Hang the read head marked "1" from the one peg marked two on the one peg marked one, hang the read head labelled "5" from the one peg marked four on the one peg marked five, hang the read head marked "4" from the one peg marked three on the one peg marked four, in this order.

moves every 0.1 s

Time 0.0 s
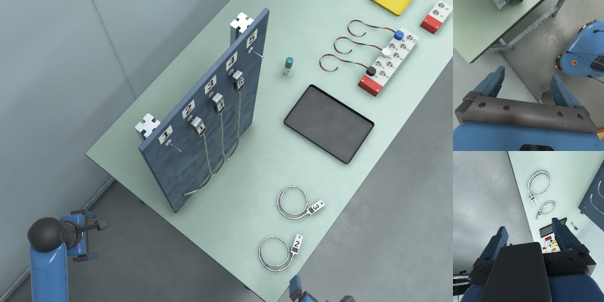C571 R557796259508586549425473560094e514768163 L415797295513598512511511401094e407766212

hold
B502501500
B507502500
B513505500
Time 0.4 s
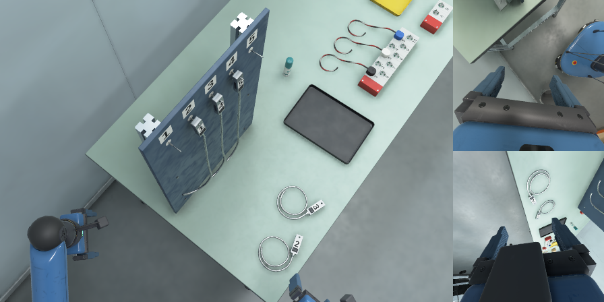C571 R557796260508586550425473560094e514768165 L415797296513598513511511401094e407766213

B519507500
B525509500
B529511500
B532512500
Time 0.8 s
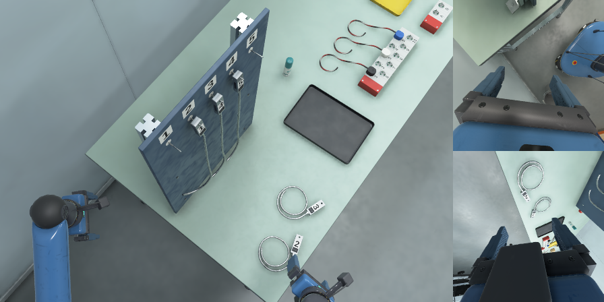C571 R556796273508586550425473560094e514768176 L414797309513598513511511401094e407766225

B533512500
B534512500
B532512500
B530511500
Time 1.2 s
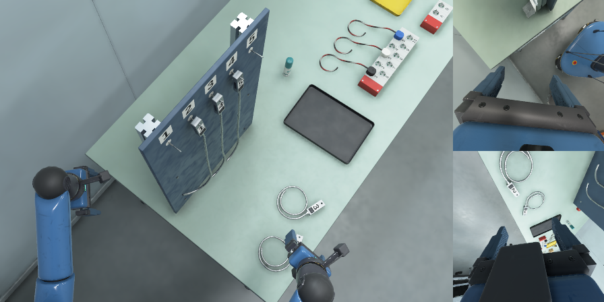C571 R556796289508587549425473560094e513768192 L414797325513598512511511401094e406766241

B526509500
B522508500
B516506500
B510504500
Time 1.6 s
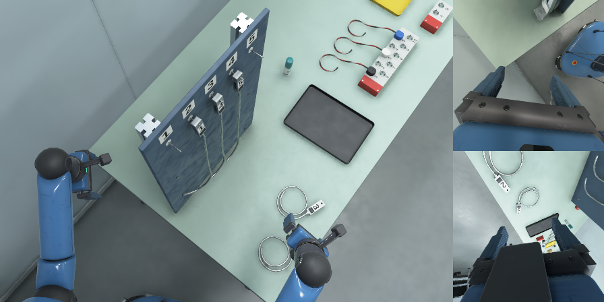C571 R555796299508587549425473560094e512768202 L413797335513598512511511401094e405766251

hold
hold
hold
L500499499
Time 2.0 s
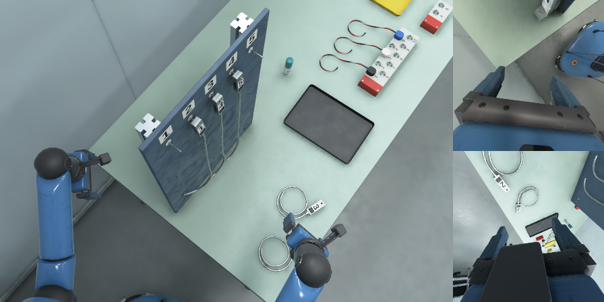C571 R555796299508586550425473560094e512768203 L413797334513598513511511401094e405766252

hold
hold
hold
hold
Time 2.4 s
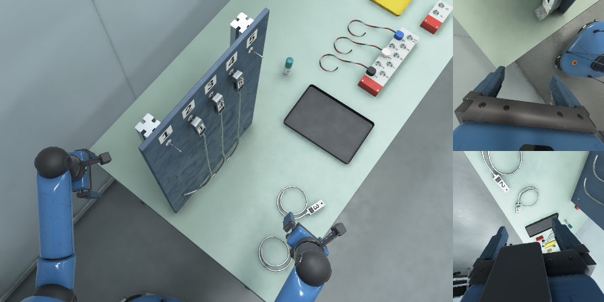C571 R555796299508587549425473560094e512768203 L413797335513598512511511401094e405766252

hold
R498496501501502502460
R495492503502504505460
R492487506503506508460
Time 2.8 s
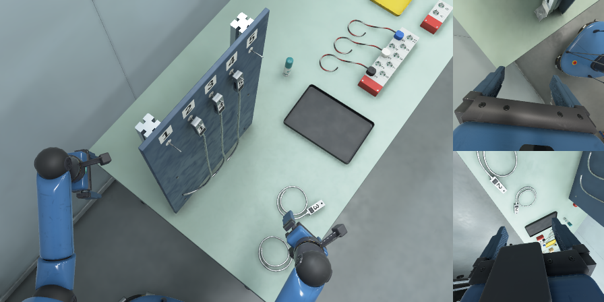C571 R554794300506586551429468562094e513768204 L413797335513598513511511401094e405766252

R489482508504509511500
R487479509505510513461
R486477509505510514500
R486477509505510514500
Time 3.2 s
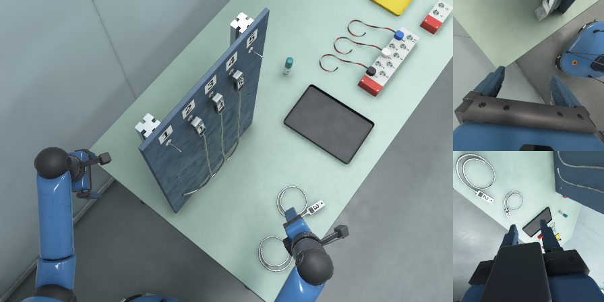C571 R548784304498582557448450569048e514768206 L413797335513598512511511401094e405766252

R485477509504509515500
R485477510503509515500
R485476510503509515500
R485476509503509516500
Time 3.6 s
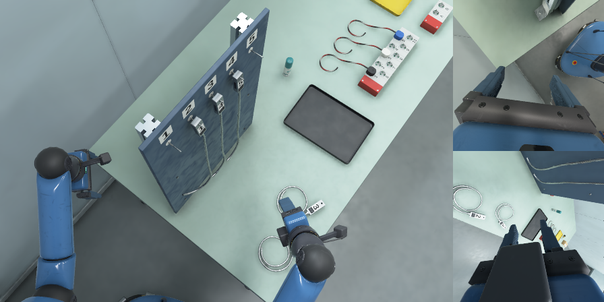C571 R541774308488577562471437572048e515767210 L413797335513598512511511401094e405766252

R485475509502508516500
R485475509501508516500
R485475508500508516500
R484475509500507516500
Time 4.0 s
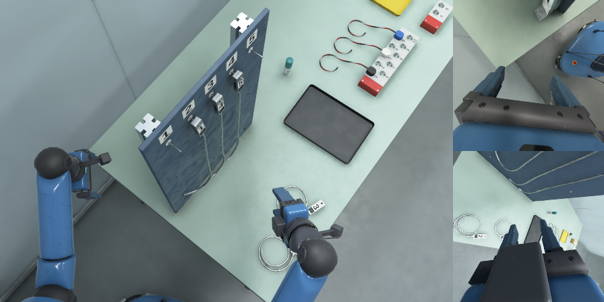C571 R534762312477572565497432574048e518766215 L413797335513598512511511401094e405766252

R483475509500506517500
R484474508499506517500
R484473508498506517500
R483473508498506517500
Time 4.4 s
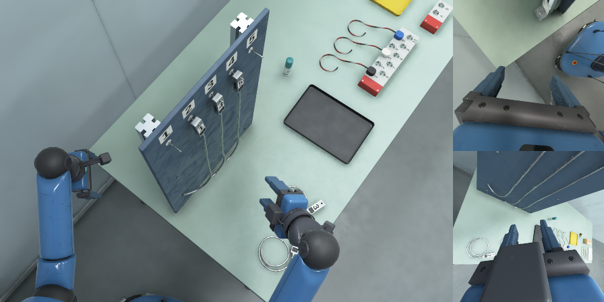C571 R527751316465566567522436574048e520764221 L413797335513598512511511401094e405766252

R483473508497505517500
R483473507496505517500
R483472507495504517500
R482472507495504516500
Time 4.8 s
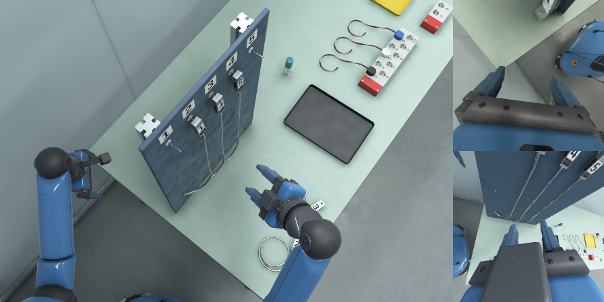C571 R519738319454560566542450575048e523761229 L413797335513598512511511401094e405766252

R482472508494504516500
R482471507493503517500
R482471506492502516500
R482471506492502516500
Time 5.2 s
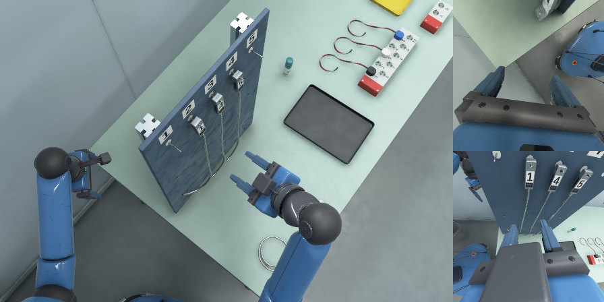C571 R511726323443554561556471578048e525756238 L413797335513598512511511401094e405766252

R482470506491502515500
R482471506490502514500
R483473505491501513500
R487479504493501510500
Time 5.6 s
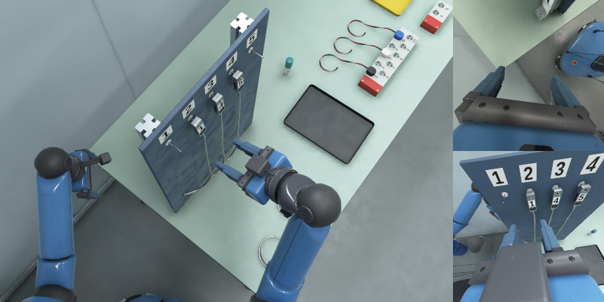C571 R503714325433550556562495578048e527750248 L413797335513598512511511401094e405766252

R492486502495500506500
R496494500498500503500
hold
hold
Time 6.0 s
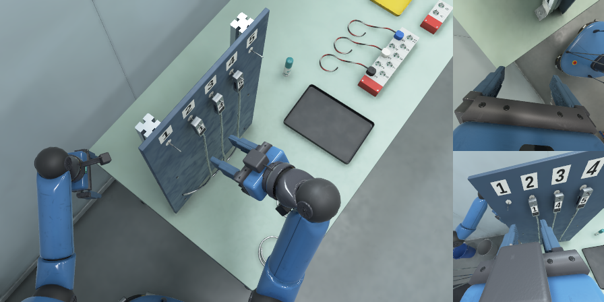C571 R502711325432549554562500578048e527748250 L413797335513598512511511401094e405766252

R500499500
hold
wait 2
R498502503499500500500
R494506508498500499500
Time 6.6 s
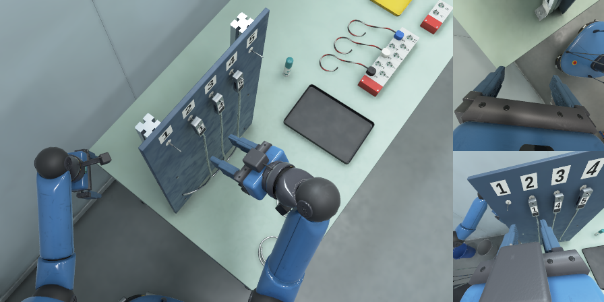C571 R501711326432549554562500578048e527748251 L413797335513598512511511401094e405766252

R490510516498500497500
R487514523497500496500
R484515525497500496500
R482514522498500497500
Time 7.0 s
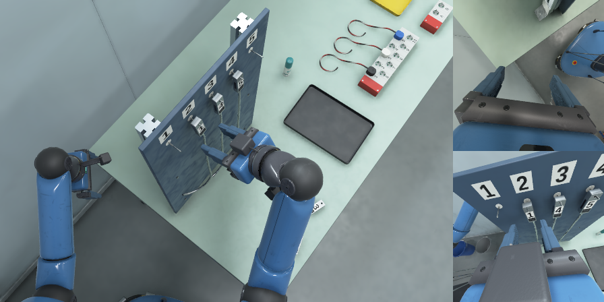C571 R496717335434555552562500579048e522746254 L413797335513598512511511401094e405766252

R482512517499501498500
R484509513
R488507509
R491505506
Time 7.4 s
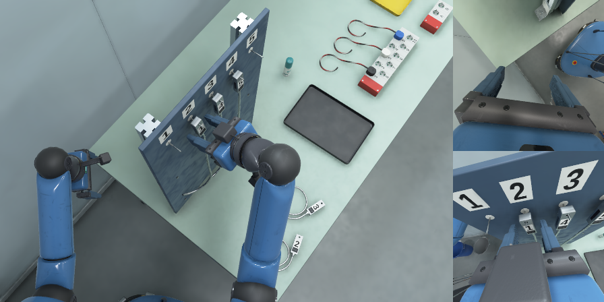C571 R489722342435556551562500578048e518745256 L413797335513598512511511401094e405766252

hold
R499501501
R500500500
hold
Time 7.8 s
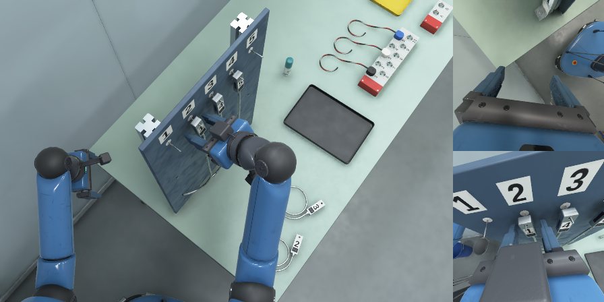C571 R487723343435556552562500578048e517746256 L413797335513598512511511401094e405766252

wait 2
R500499500500500500460
R500500500500500500460
R500500500500500500460
R500500500500500500460
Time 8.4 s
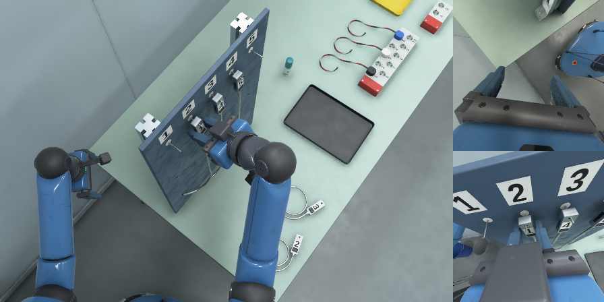C571 R487723343435556552562500578023e517746256 L413797335513598512511511401094e405766252

R500499499500500500470
hold
hold
R501499499
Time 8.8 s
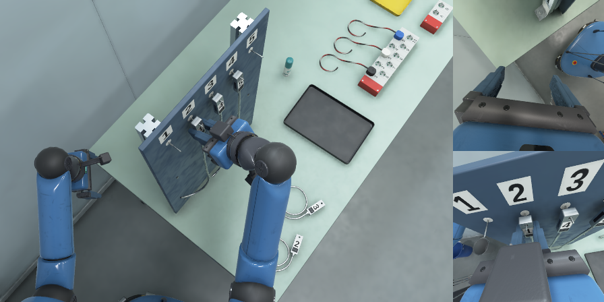C571 R487723342435556552562500578021e517746256 L413797335513598512511511401094e405766252

R504498497
R508498494
R510498491
R512497490
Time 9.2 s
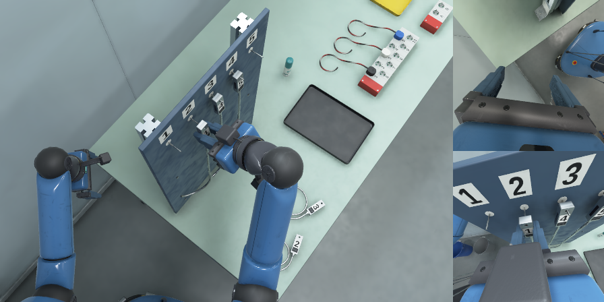C571 R491722340435556552563500578021e519746255 L413797335513598512511511401094e405766252

R510497487
R504498481
R497498477
R488499474
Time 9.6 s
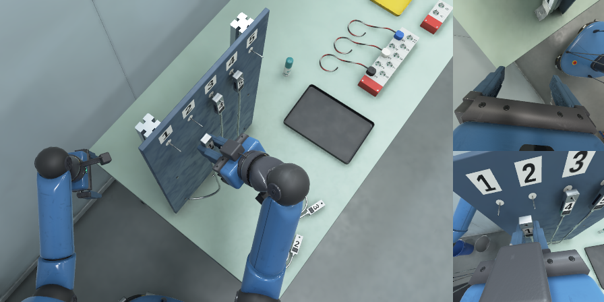C571 R492721331436556552563500578021e520749251 L413797335513598512511511401094e405766252

R482499476
R479499481
R481500488
R487501496
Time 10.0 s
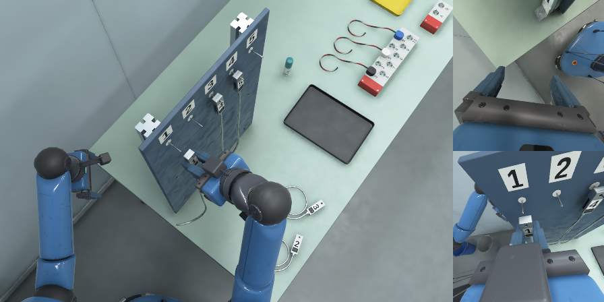C571 R484721324435556552562500578021e515753247 L413797335513598512511511401094e405766252

R493501501
R498500501
hold
hold
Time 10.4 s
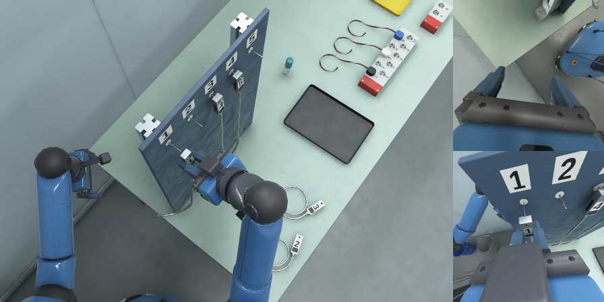C571 R482721324435556552562500578021e514753247 L413797335513598512511511401094e405766252

hold
R499499500
R497500502
R496501503
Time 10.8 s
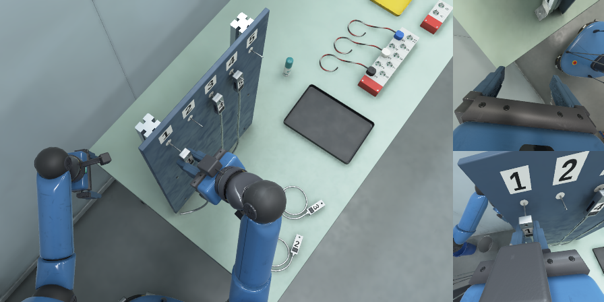C571 R482722325435556552562500578021e514753247 L413797335513598512511511401094e405766252

R496501503
R496500503
R495499503
R495500503
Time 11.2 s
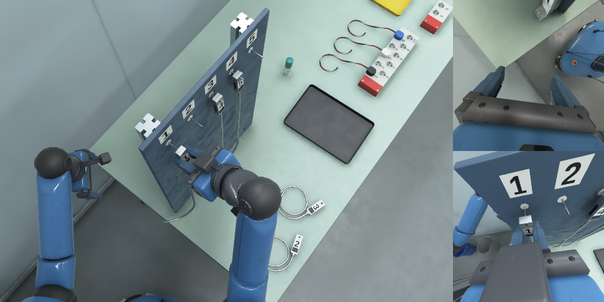C571 R480722326435556551562500578021e513752248 L413797335513598512511511401094e405766252

R496500503
R496500503
R496500503
R496500503
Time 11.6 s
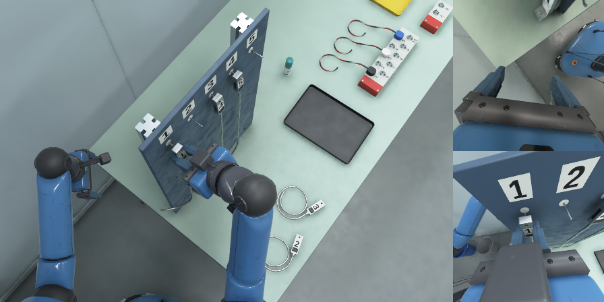C571 R478722328435556552562500578021e512752248 L413797335513598512511511401094e405766252

R496500503
R496500503
R497500502
R498500501
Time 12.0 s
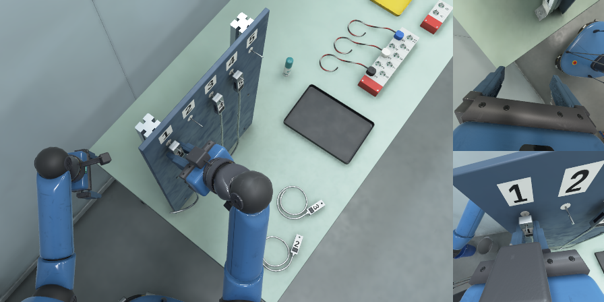C571 R476722329435556552562500578021e511752249 L413797335513598512511511401094e405766252

hold
hold
hold
R500500499500500500527
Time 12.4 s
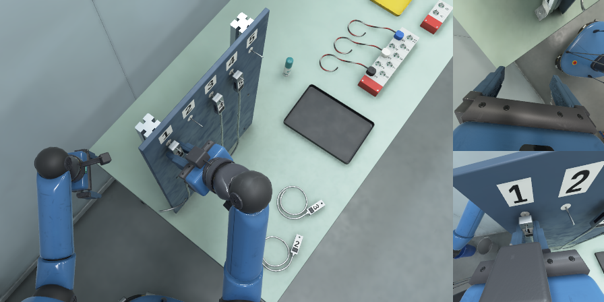C571 R476723329435556552562500578021e511752249 L413797335513598512511511401094e405766252

hold
hold
hold
hold
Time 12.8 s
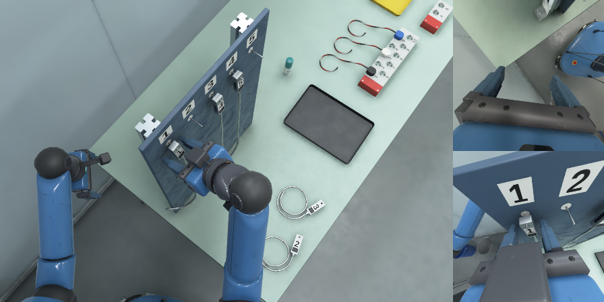C571 R476723329435556552562500578048e511752249 L413797335513598512511511401094e405766252

hold
hold
hold
R504499497
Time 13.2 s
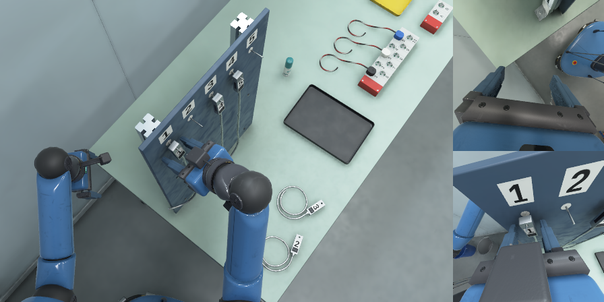C571 R476723329435556552562500578048e511752249 L413797335513598512511511401094e405766252

R509498494
R516498490
R524497490
R532497502
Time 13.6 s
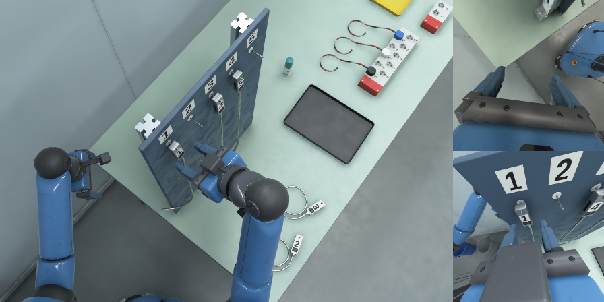C571 R485721326435556552562500578048e515752247 L413797335513598512511511401094e405766252

R538498516500499501500
R538499527
R535500533501500501500
R532500537
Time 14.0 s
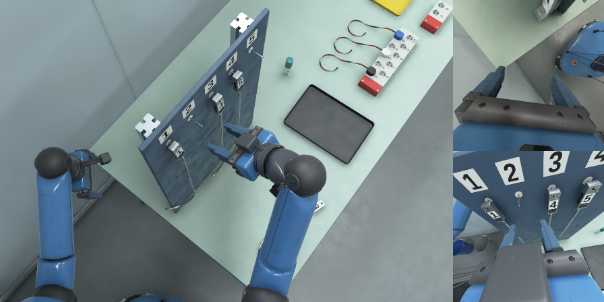C571 R501721338434555551562501579048e524747253 L413797335513598512511511401094e405766252

R530500539501501501500
R527500540501501501500
R524500541
R517501541501500500500
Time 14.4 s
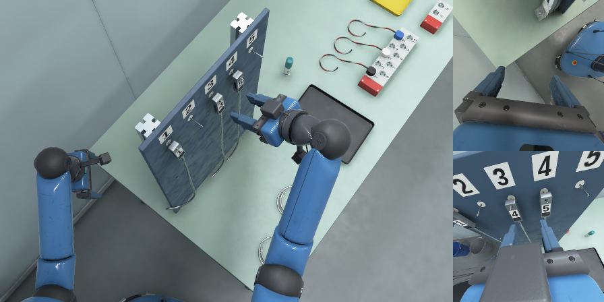C571 R513721356433553552562501579048e530736262 L413797335513598513511511401094e405766252

R509502539
R497502531501501500500
R487501521
R485501513
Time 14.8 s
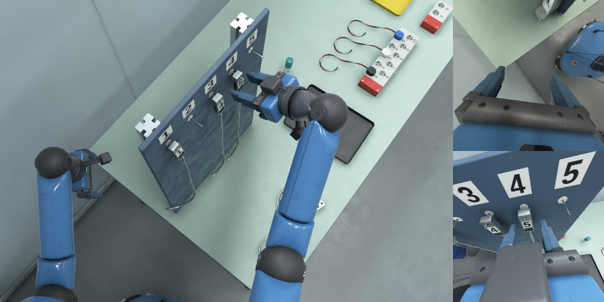C571 R511723369433553552561501579048e530727269 L413797335513598512511511401094e405766252

R489500508
R495500503
hold
R500500500
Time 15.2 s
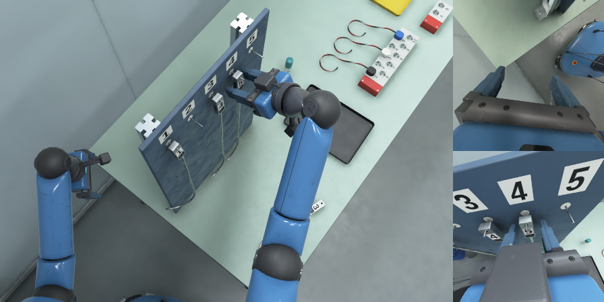C571 R509723370433553553562500579048e529726270 L413797335513598512511511401094e405766252

hold
R499500500500500500460
R499500500500500500460
R500500499500500500460
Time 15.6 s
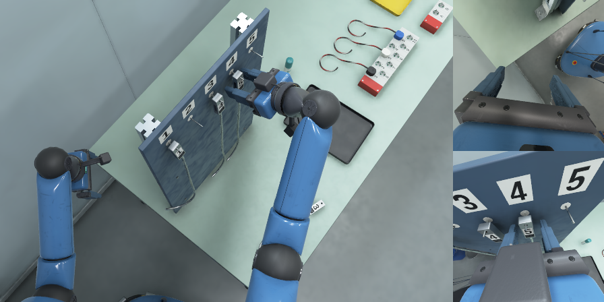C571 R509723370433553552562500579045e529726270 L413797335513598512511511401094e405766252

R500499499
R500499500500500500462
hold
hold
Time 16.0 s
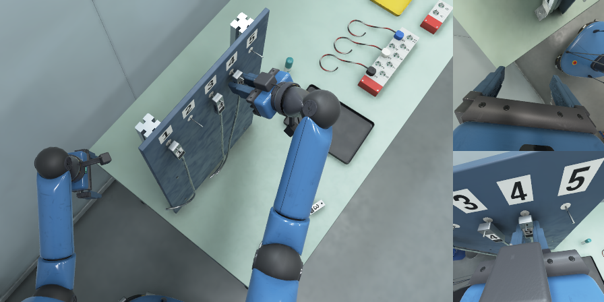C571 R509723370433553552562500579021e529726270 L413797335513598512511511401094e405766252

R501499499
R503498498
R506498495
R509498492
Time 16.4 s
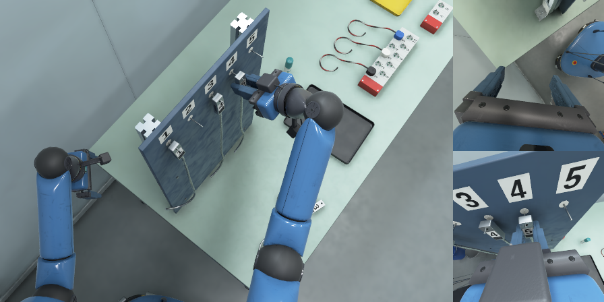C571 R511722369433553553562500578021e529727269 L413797335513598512511511401094e405766252

R511498490
R513498490
R517497496
R520498503
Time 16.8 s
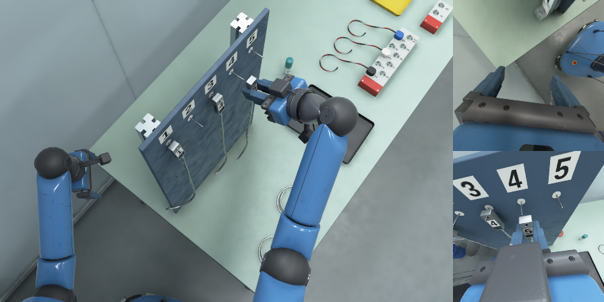C571 R518721366433553552562500579021e533727268 L413797335513598512511511401094e405766252

R522498512
R521499520
R517499524
R511500523
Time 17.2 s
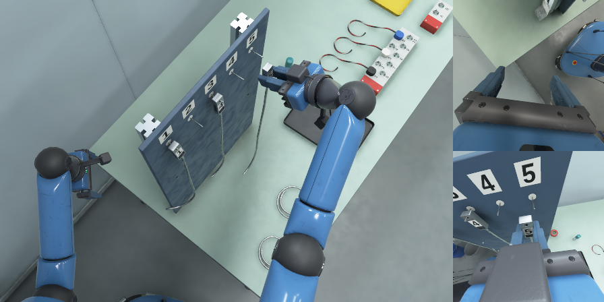C571 R526721375433553552561501579021e538716273 L413797335513598512511511401094e405766252

R504500517
R498500509
R497499503
R499499501
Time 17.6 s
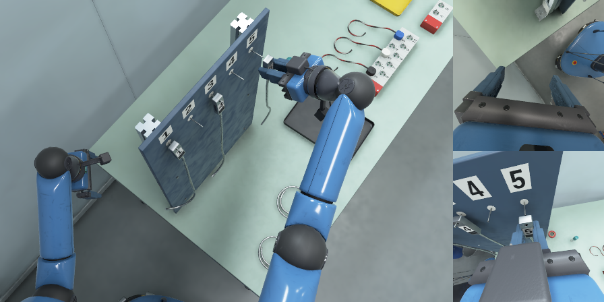C571 R526722379433553552562500579021e538710275 L413797335513598512511511401094e405766252

hold
hold
hold
hold
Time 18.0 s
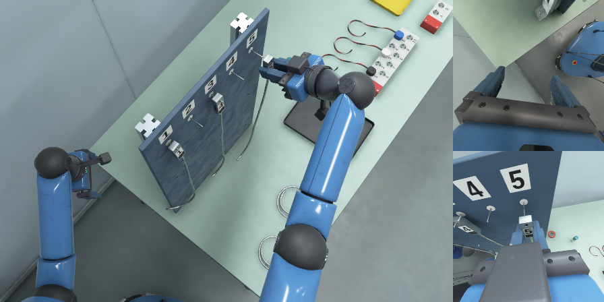C571 R526722379433553552562500579021e538710276 L413797335513598512511511401094e405766252

R498499501
R496499502
R495500502
R496500503
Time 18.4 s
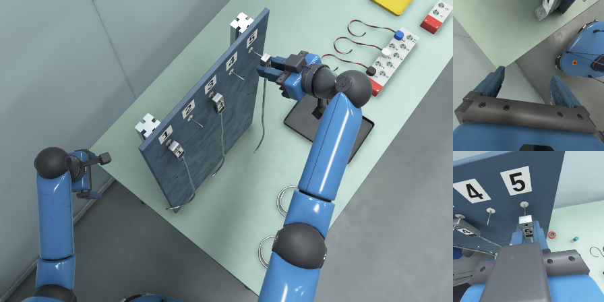C571 R524722380433553552562500579021e537709276 L413797335513598512511511401094e405766252

R496500503
R495500503
R495501503
R495500503
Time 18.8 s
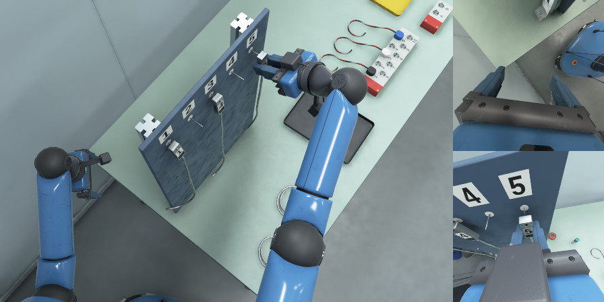C571 R522722382433553552562500579021e536708277 L413797335513598512511511401094e405766252

R496499503
R496499503
R496500502
R496500502
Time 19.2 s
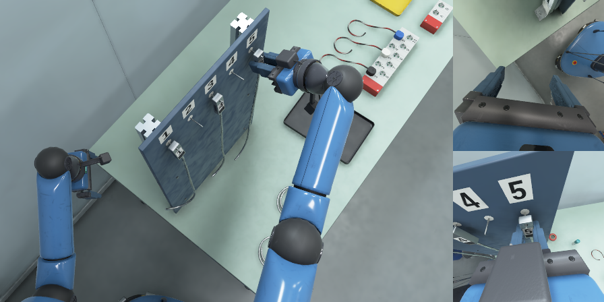C571 R520722383433553552562500579021e535706278 L413797335513598512511511401094e405766252

R497501502
R498500502
hold
hold
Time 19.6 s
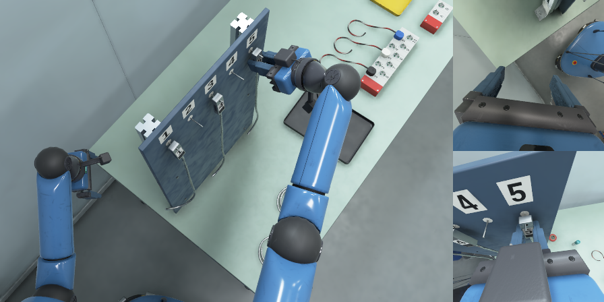C571 R520723384433553552562500579021e535705278 L413797335513598512511511401094e405766252

hold
R500500499500500500527
hold
hold
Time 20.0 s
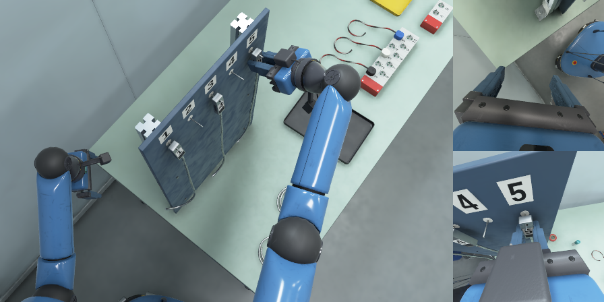C571 R520723384433553553562500579021e535706278 L413797335513598512511511401094e405766252

hold
hold
hold
hold
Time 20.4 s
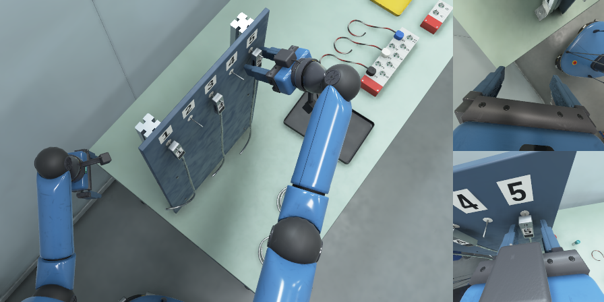C571 R520723384433553552562500579048e535706278 L413797335513598512511511401094e405766252

hold
hold
hold
R504499496
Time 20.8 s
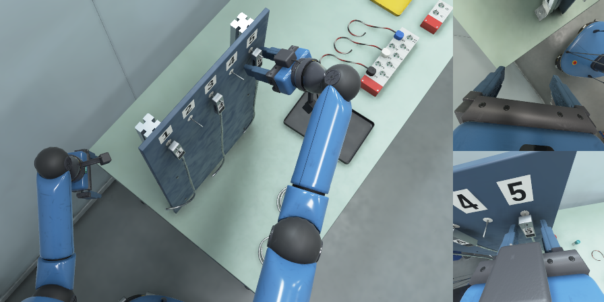C571 R520723384433553552562500579048e535706278 L413797335513598512511511401094e405766252

R509498491
R514497484
R515497476
R504498468
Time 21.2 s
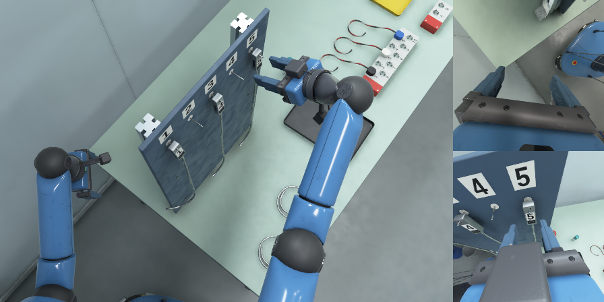C571 R525722375434553553562500578048e537713274 L413797335513598512511511401094e405766252

R491498461499500500500
R478498459499500499500
R469499460
R463500465
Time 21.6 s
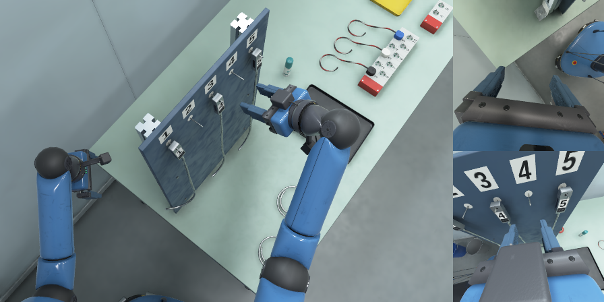C571 R515721358435554553563500578048e533732265 L413797335513598512511511401094e405766252

R460501473
R463502488499499500500
R471503503
R480502509
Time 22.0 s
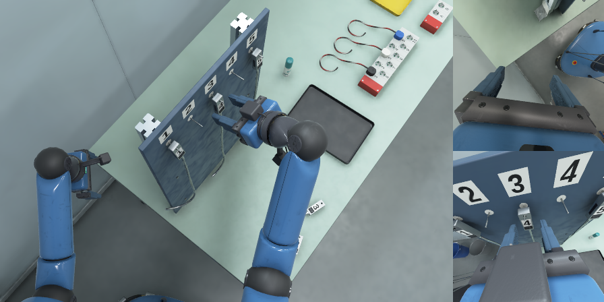C571 R501722354434555552562500578048e525738261 L413797335513598512511511401094e405766252

R486501509500500500500
R492501506
hold
R500499499
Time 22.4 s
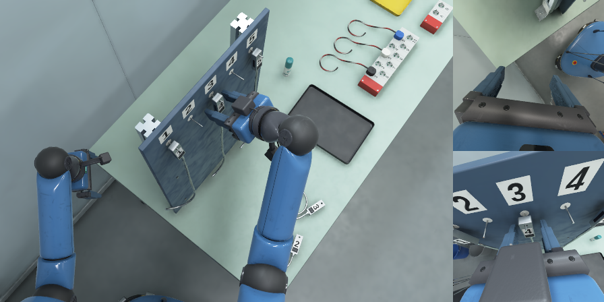C571 R498723356435555552562500578048e523738263 L413797335513598512511511401094e405766252

hold
hold
R500500500500500500460
R500500500500500500460
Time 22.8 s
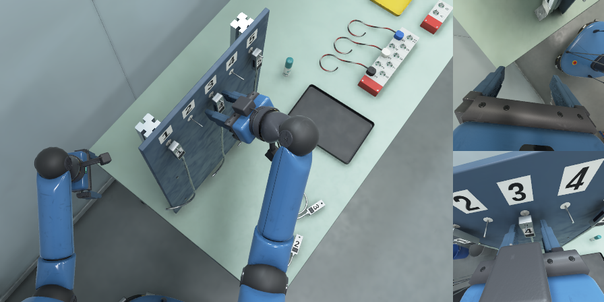C571 R498723356435555552562500578048e523738263 L413797335513598512511511401094e405766252

R500500500500500500460
R500499499500500500460
R500499499500500500469
hold
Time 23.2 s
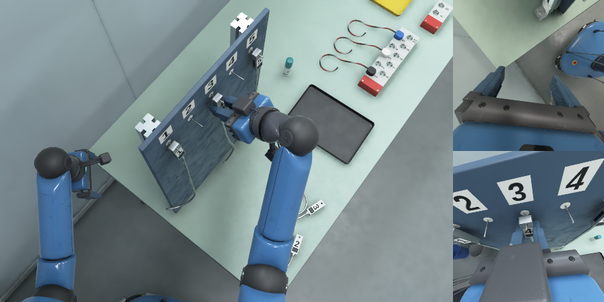C571 R498723356435555552563500578021e523738263 L413797335513598512511511401094e405766252

hold
R500499499
R502498498
R506498495
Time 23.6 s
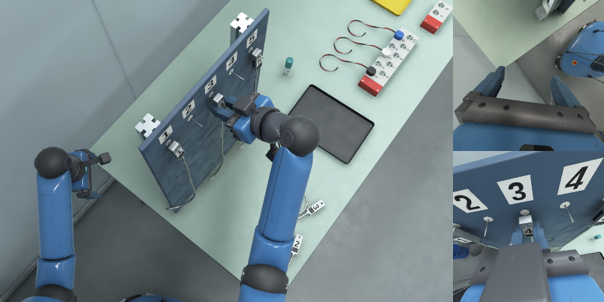C571 R499722356435555552562500578021e523738262 L413797335513598512511511401094e405766252

R509498492
R511498490
R513497491
R517497496
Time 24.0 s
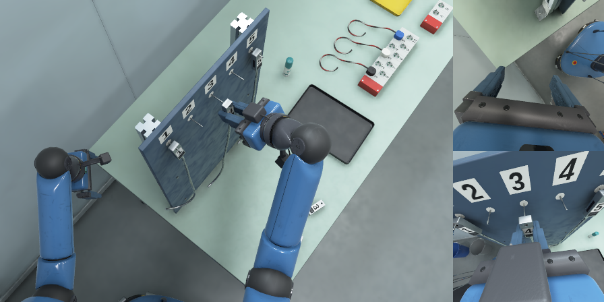C571 R504722352435555552563500578021e525739261 L413797335513598512511511401094e405766252

R521498503
R522499512
R521499520
R516499523
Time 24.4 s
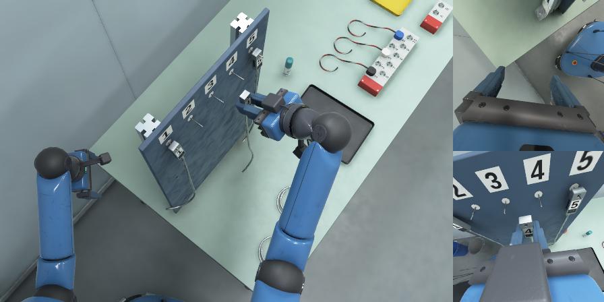C571 R514721358434555552562501578021e531734264 L413797335513598512511511401094e405766252

R511500523
R504500517
R499500509
R498499504
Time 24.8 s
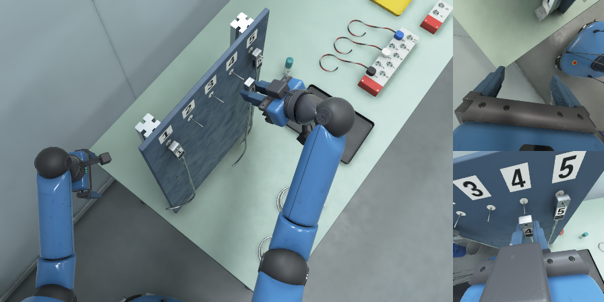C571 R515722365435555552562500578021e532728268 L413797335513598512511511401094e405766252

hold
hold
R500500499
hold
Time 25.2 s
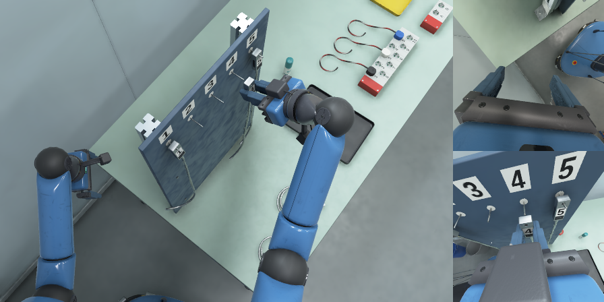C571 R515722365435555552563500578021e532728268 L413797335513598512511511401094e405766252

R499500500
R497500501
R496499502
R495499503
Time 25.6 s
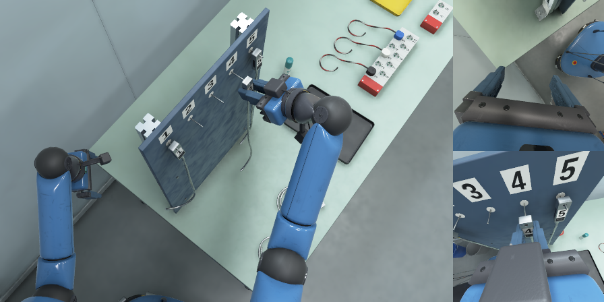C571 R514722366435555552562500578021e531728268 L413797335513598512511511401094e405766252

R495500503
R496500503
R496500503
R496500503
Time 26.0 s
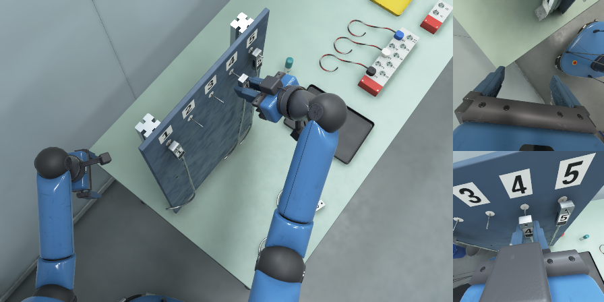C571 R512722368435555552562500578021e530727269 L413797335513598512511511401094e405766252

R496500503
R495500503
R495500503
R496500503
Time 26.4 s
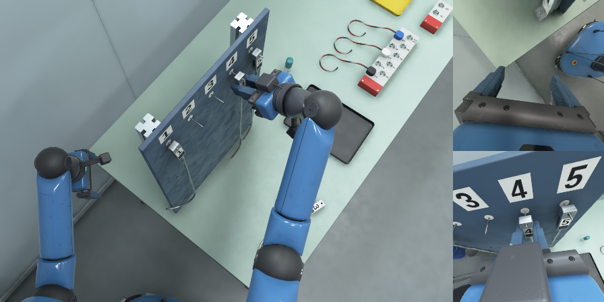C571 R510722369435555552562500578021e529726270 L413797335513598512511511401094e405766252

R496500503
R496500502
R498500501
hold
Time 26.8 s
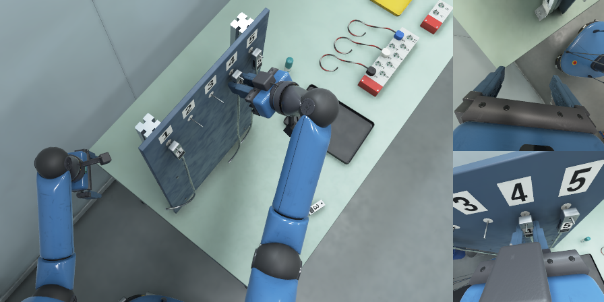C571 R509723370435555552562500578021e528726270 L413797335513598512511511401094e405766252

hold
hold
hold
R500500499500500500527
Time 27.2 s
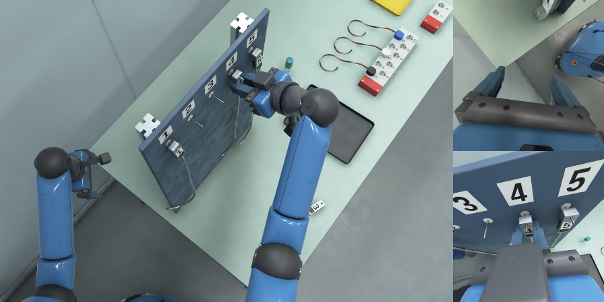C571 R509723370435555552562500578021e528726270 L413797335513598512511511401094e405766252

hold
hold
hold
hold
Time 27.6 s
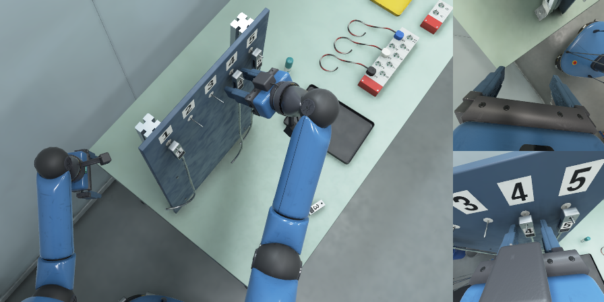C571 R509723370435555552562500578048e528726270 L413797335513598512511511401094e405766252

hold
hold
R503499497
R507499494
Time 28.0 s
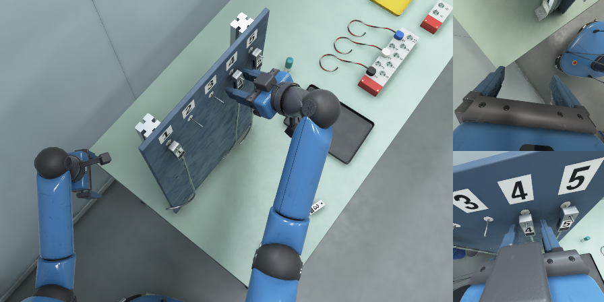C571 R510723369435555552563500578048e529726270 L413797335513598512511511401094e405766252

R513498489
R520497483
R527497479502500502500
R529497477504500504500
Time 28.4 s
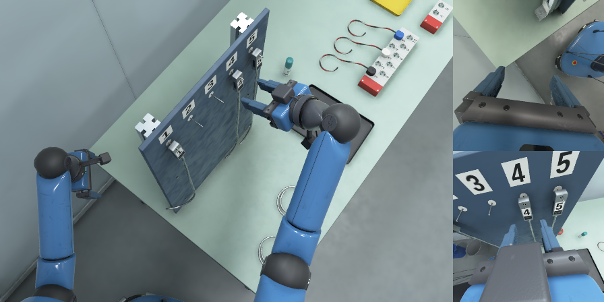C571 R520722361434552554563500578048e533730266 L413797335513598512511511401094e405766252

R528498478504500505500
R524499480503499504500
R517499485502499503500
R511500491501500502500
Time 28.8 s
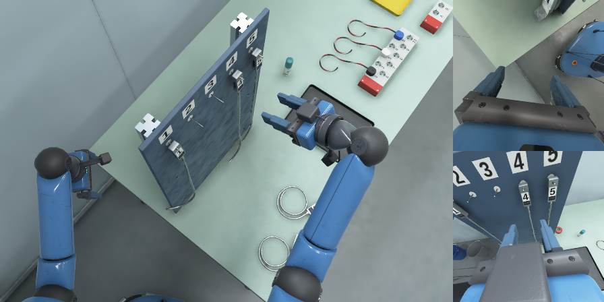C571 R529721354431546555562500578048e539734260 L413797335513598512511511401094e405766252

R505500496501500501500
hold
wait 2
R500499500
hold
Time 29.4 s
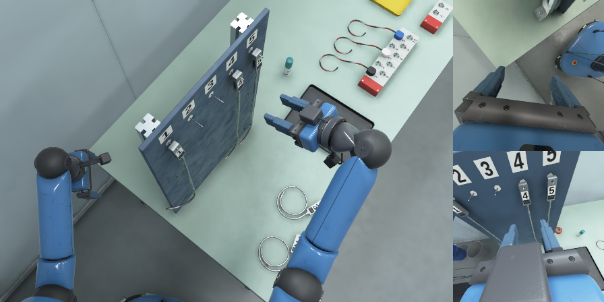C571 R530721353430545556562500578048e540735259 L413797335513598512511511401094e405766252

hold
hold
hold
hold
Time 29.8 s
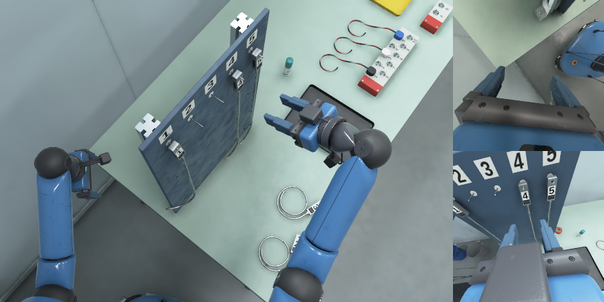C571 R530721353430545556562500578048e540735259 L413797335513598512511511401094e405766252

hold
hold
hold
hold
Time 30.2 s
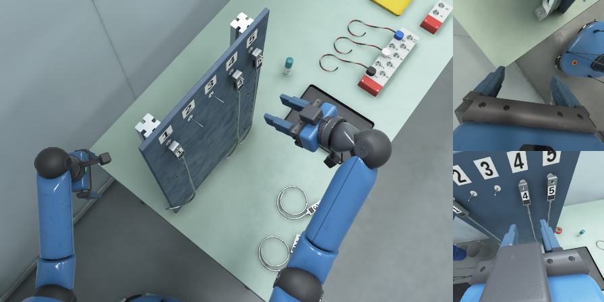C571 R530721353430545556562500578048e540735259 L413797335513598512511511401094e405766252

done
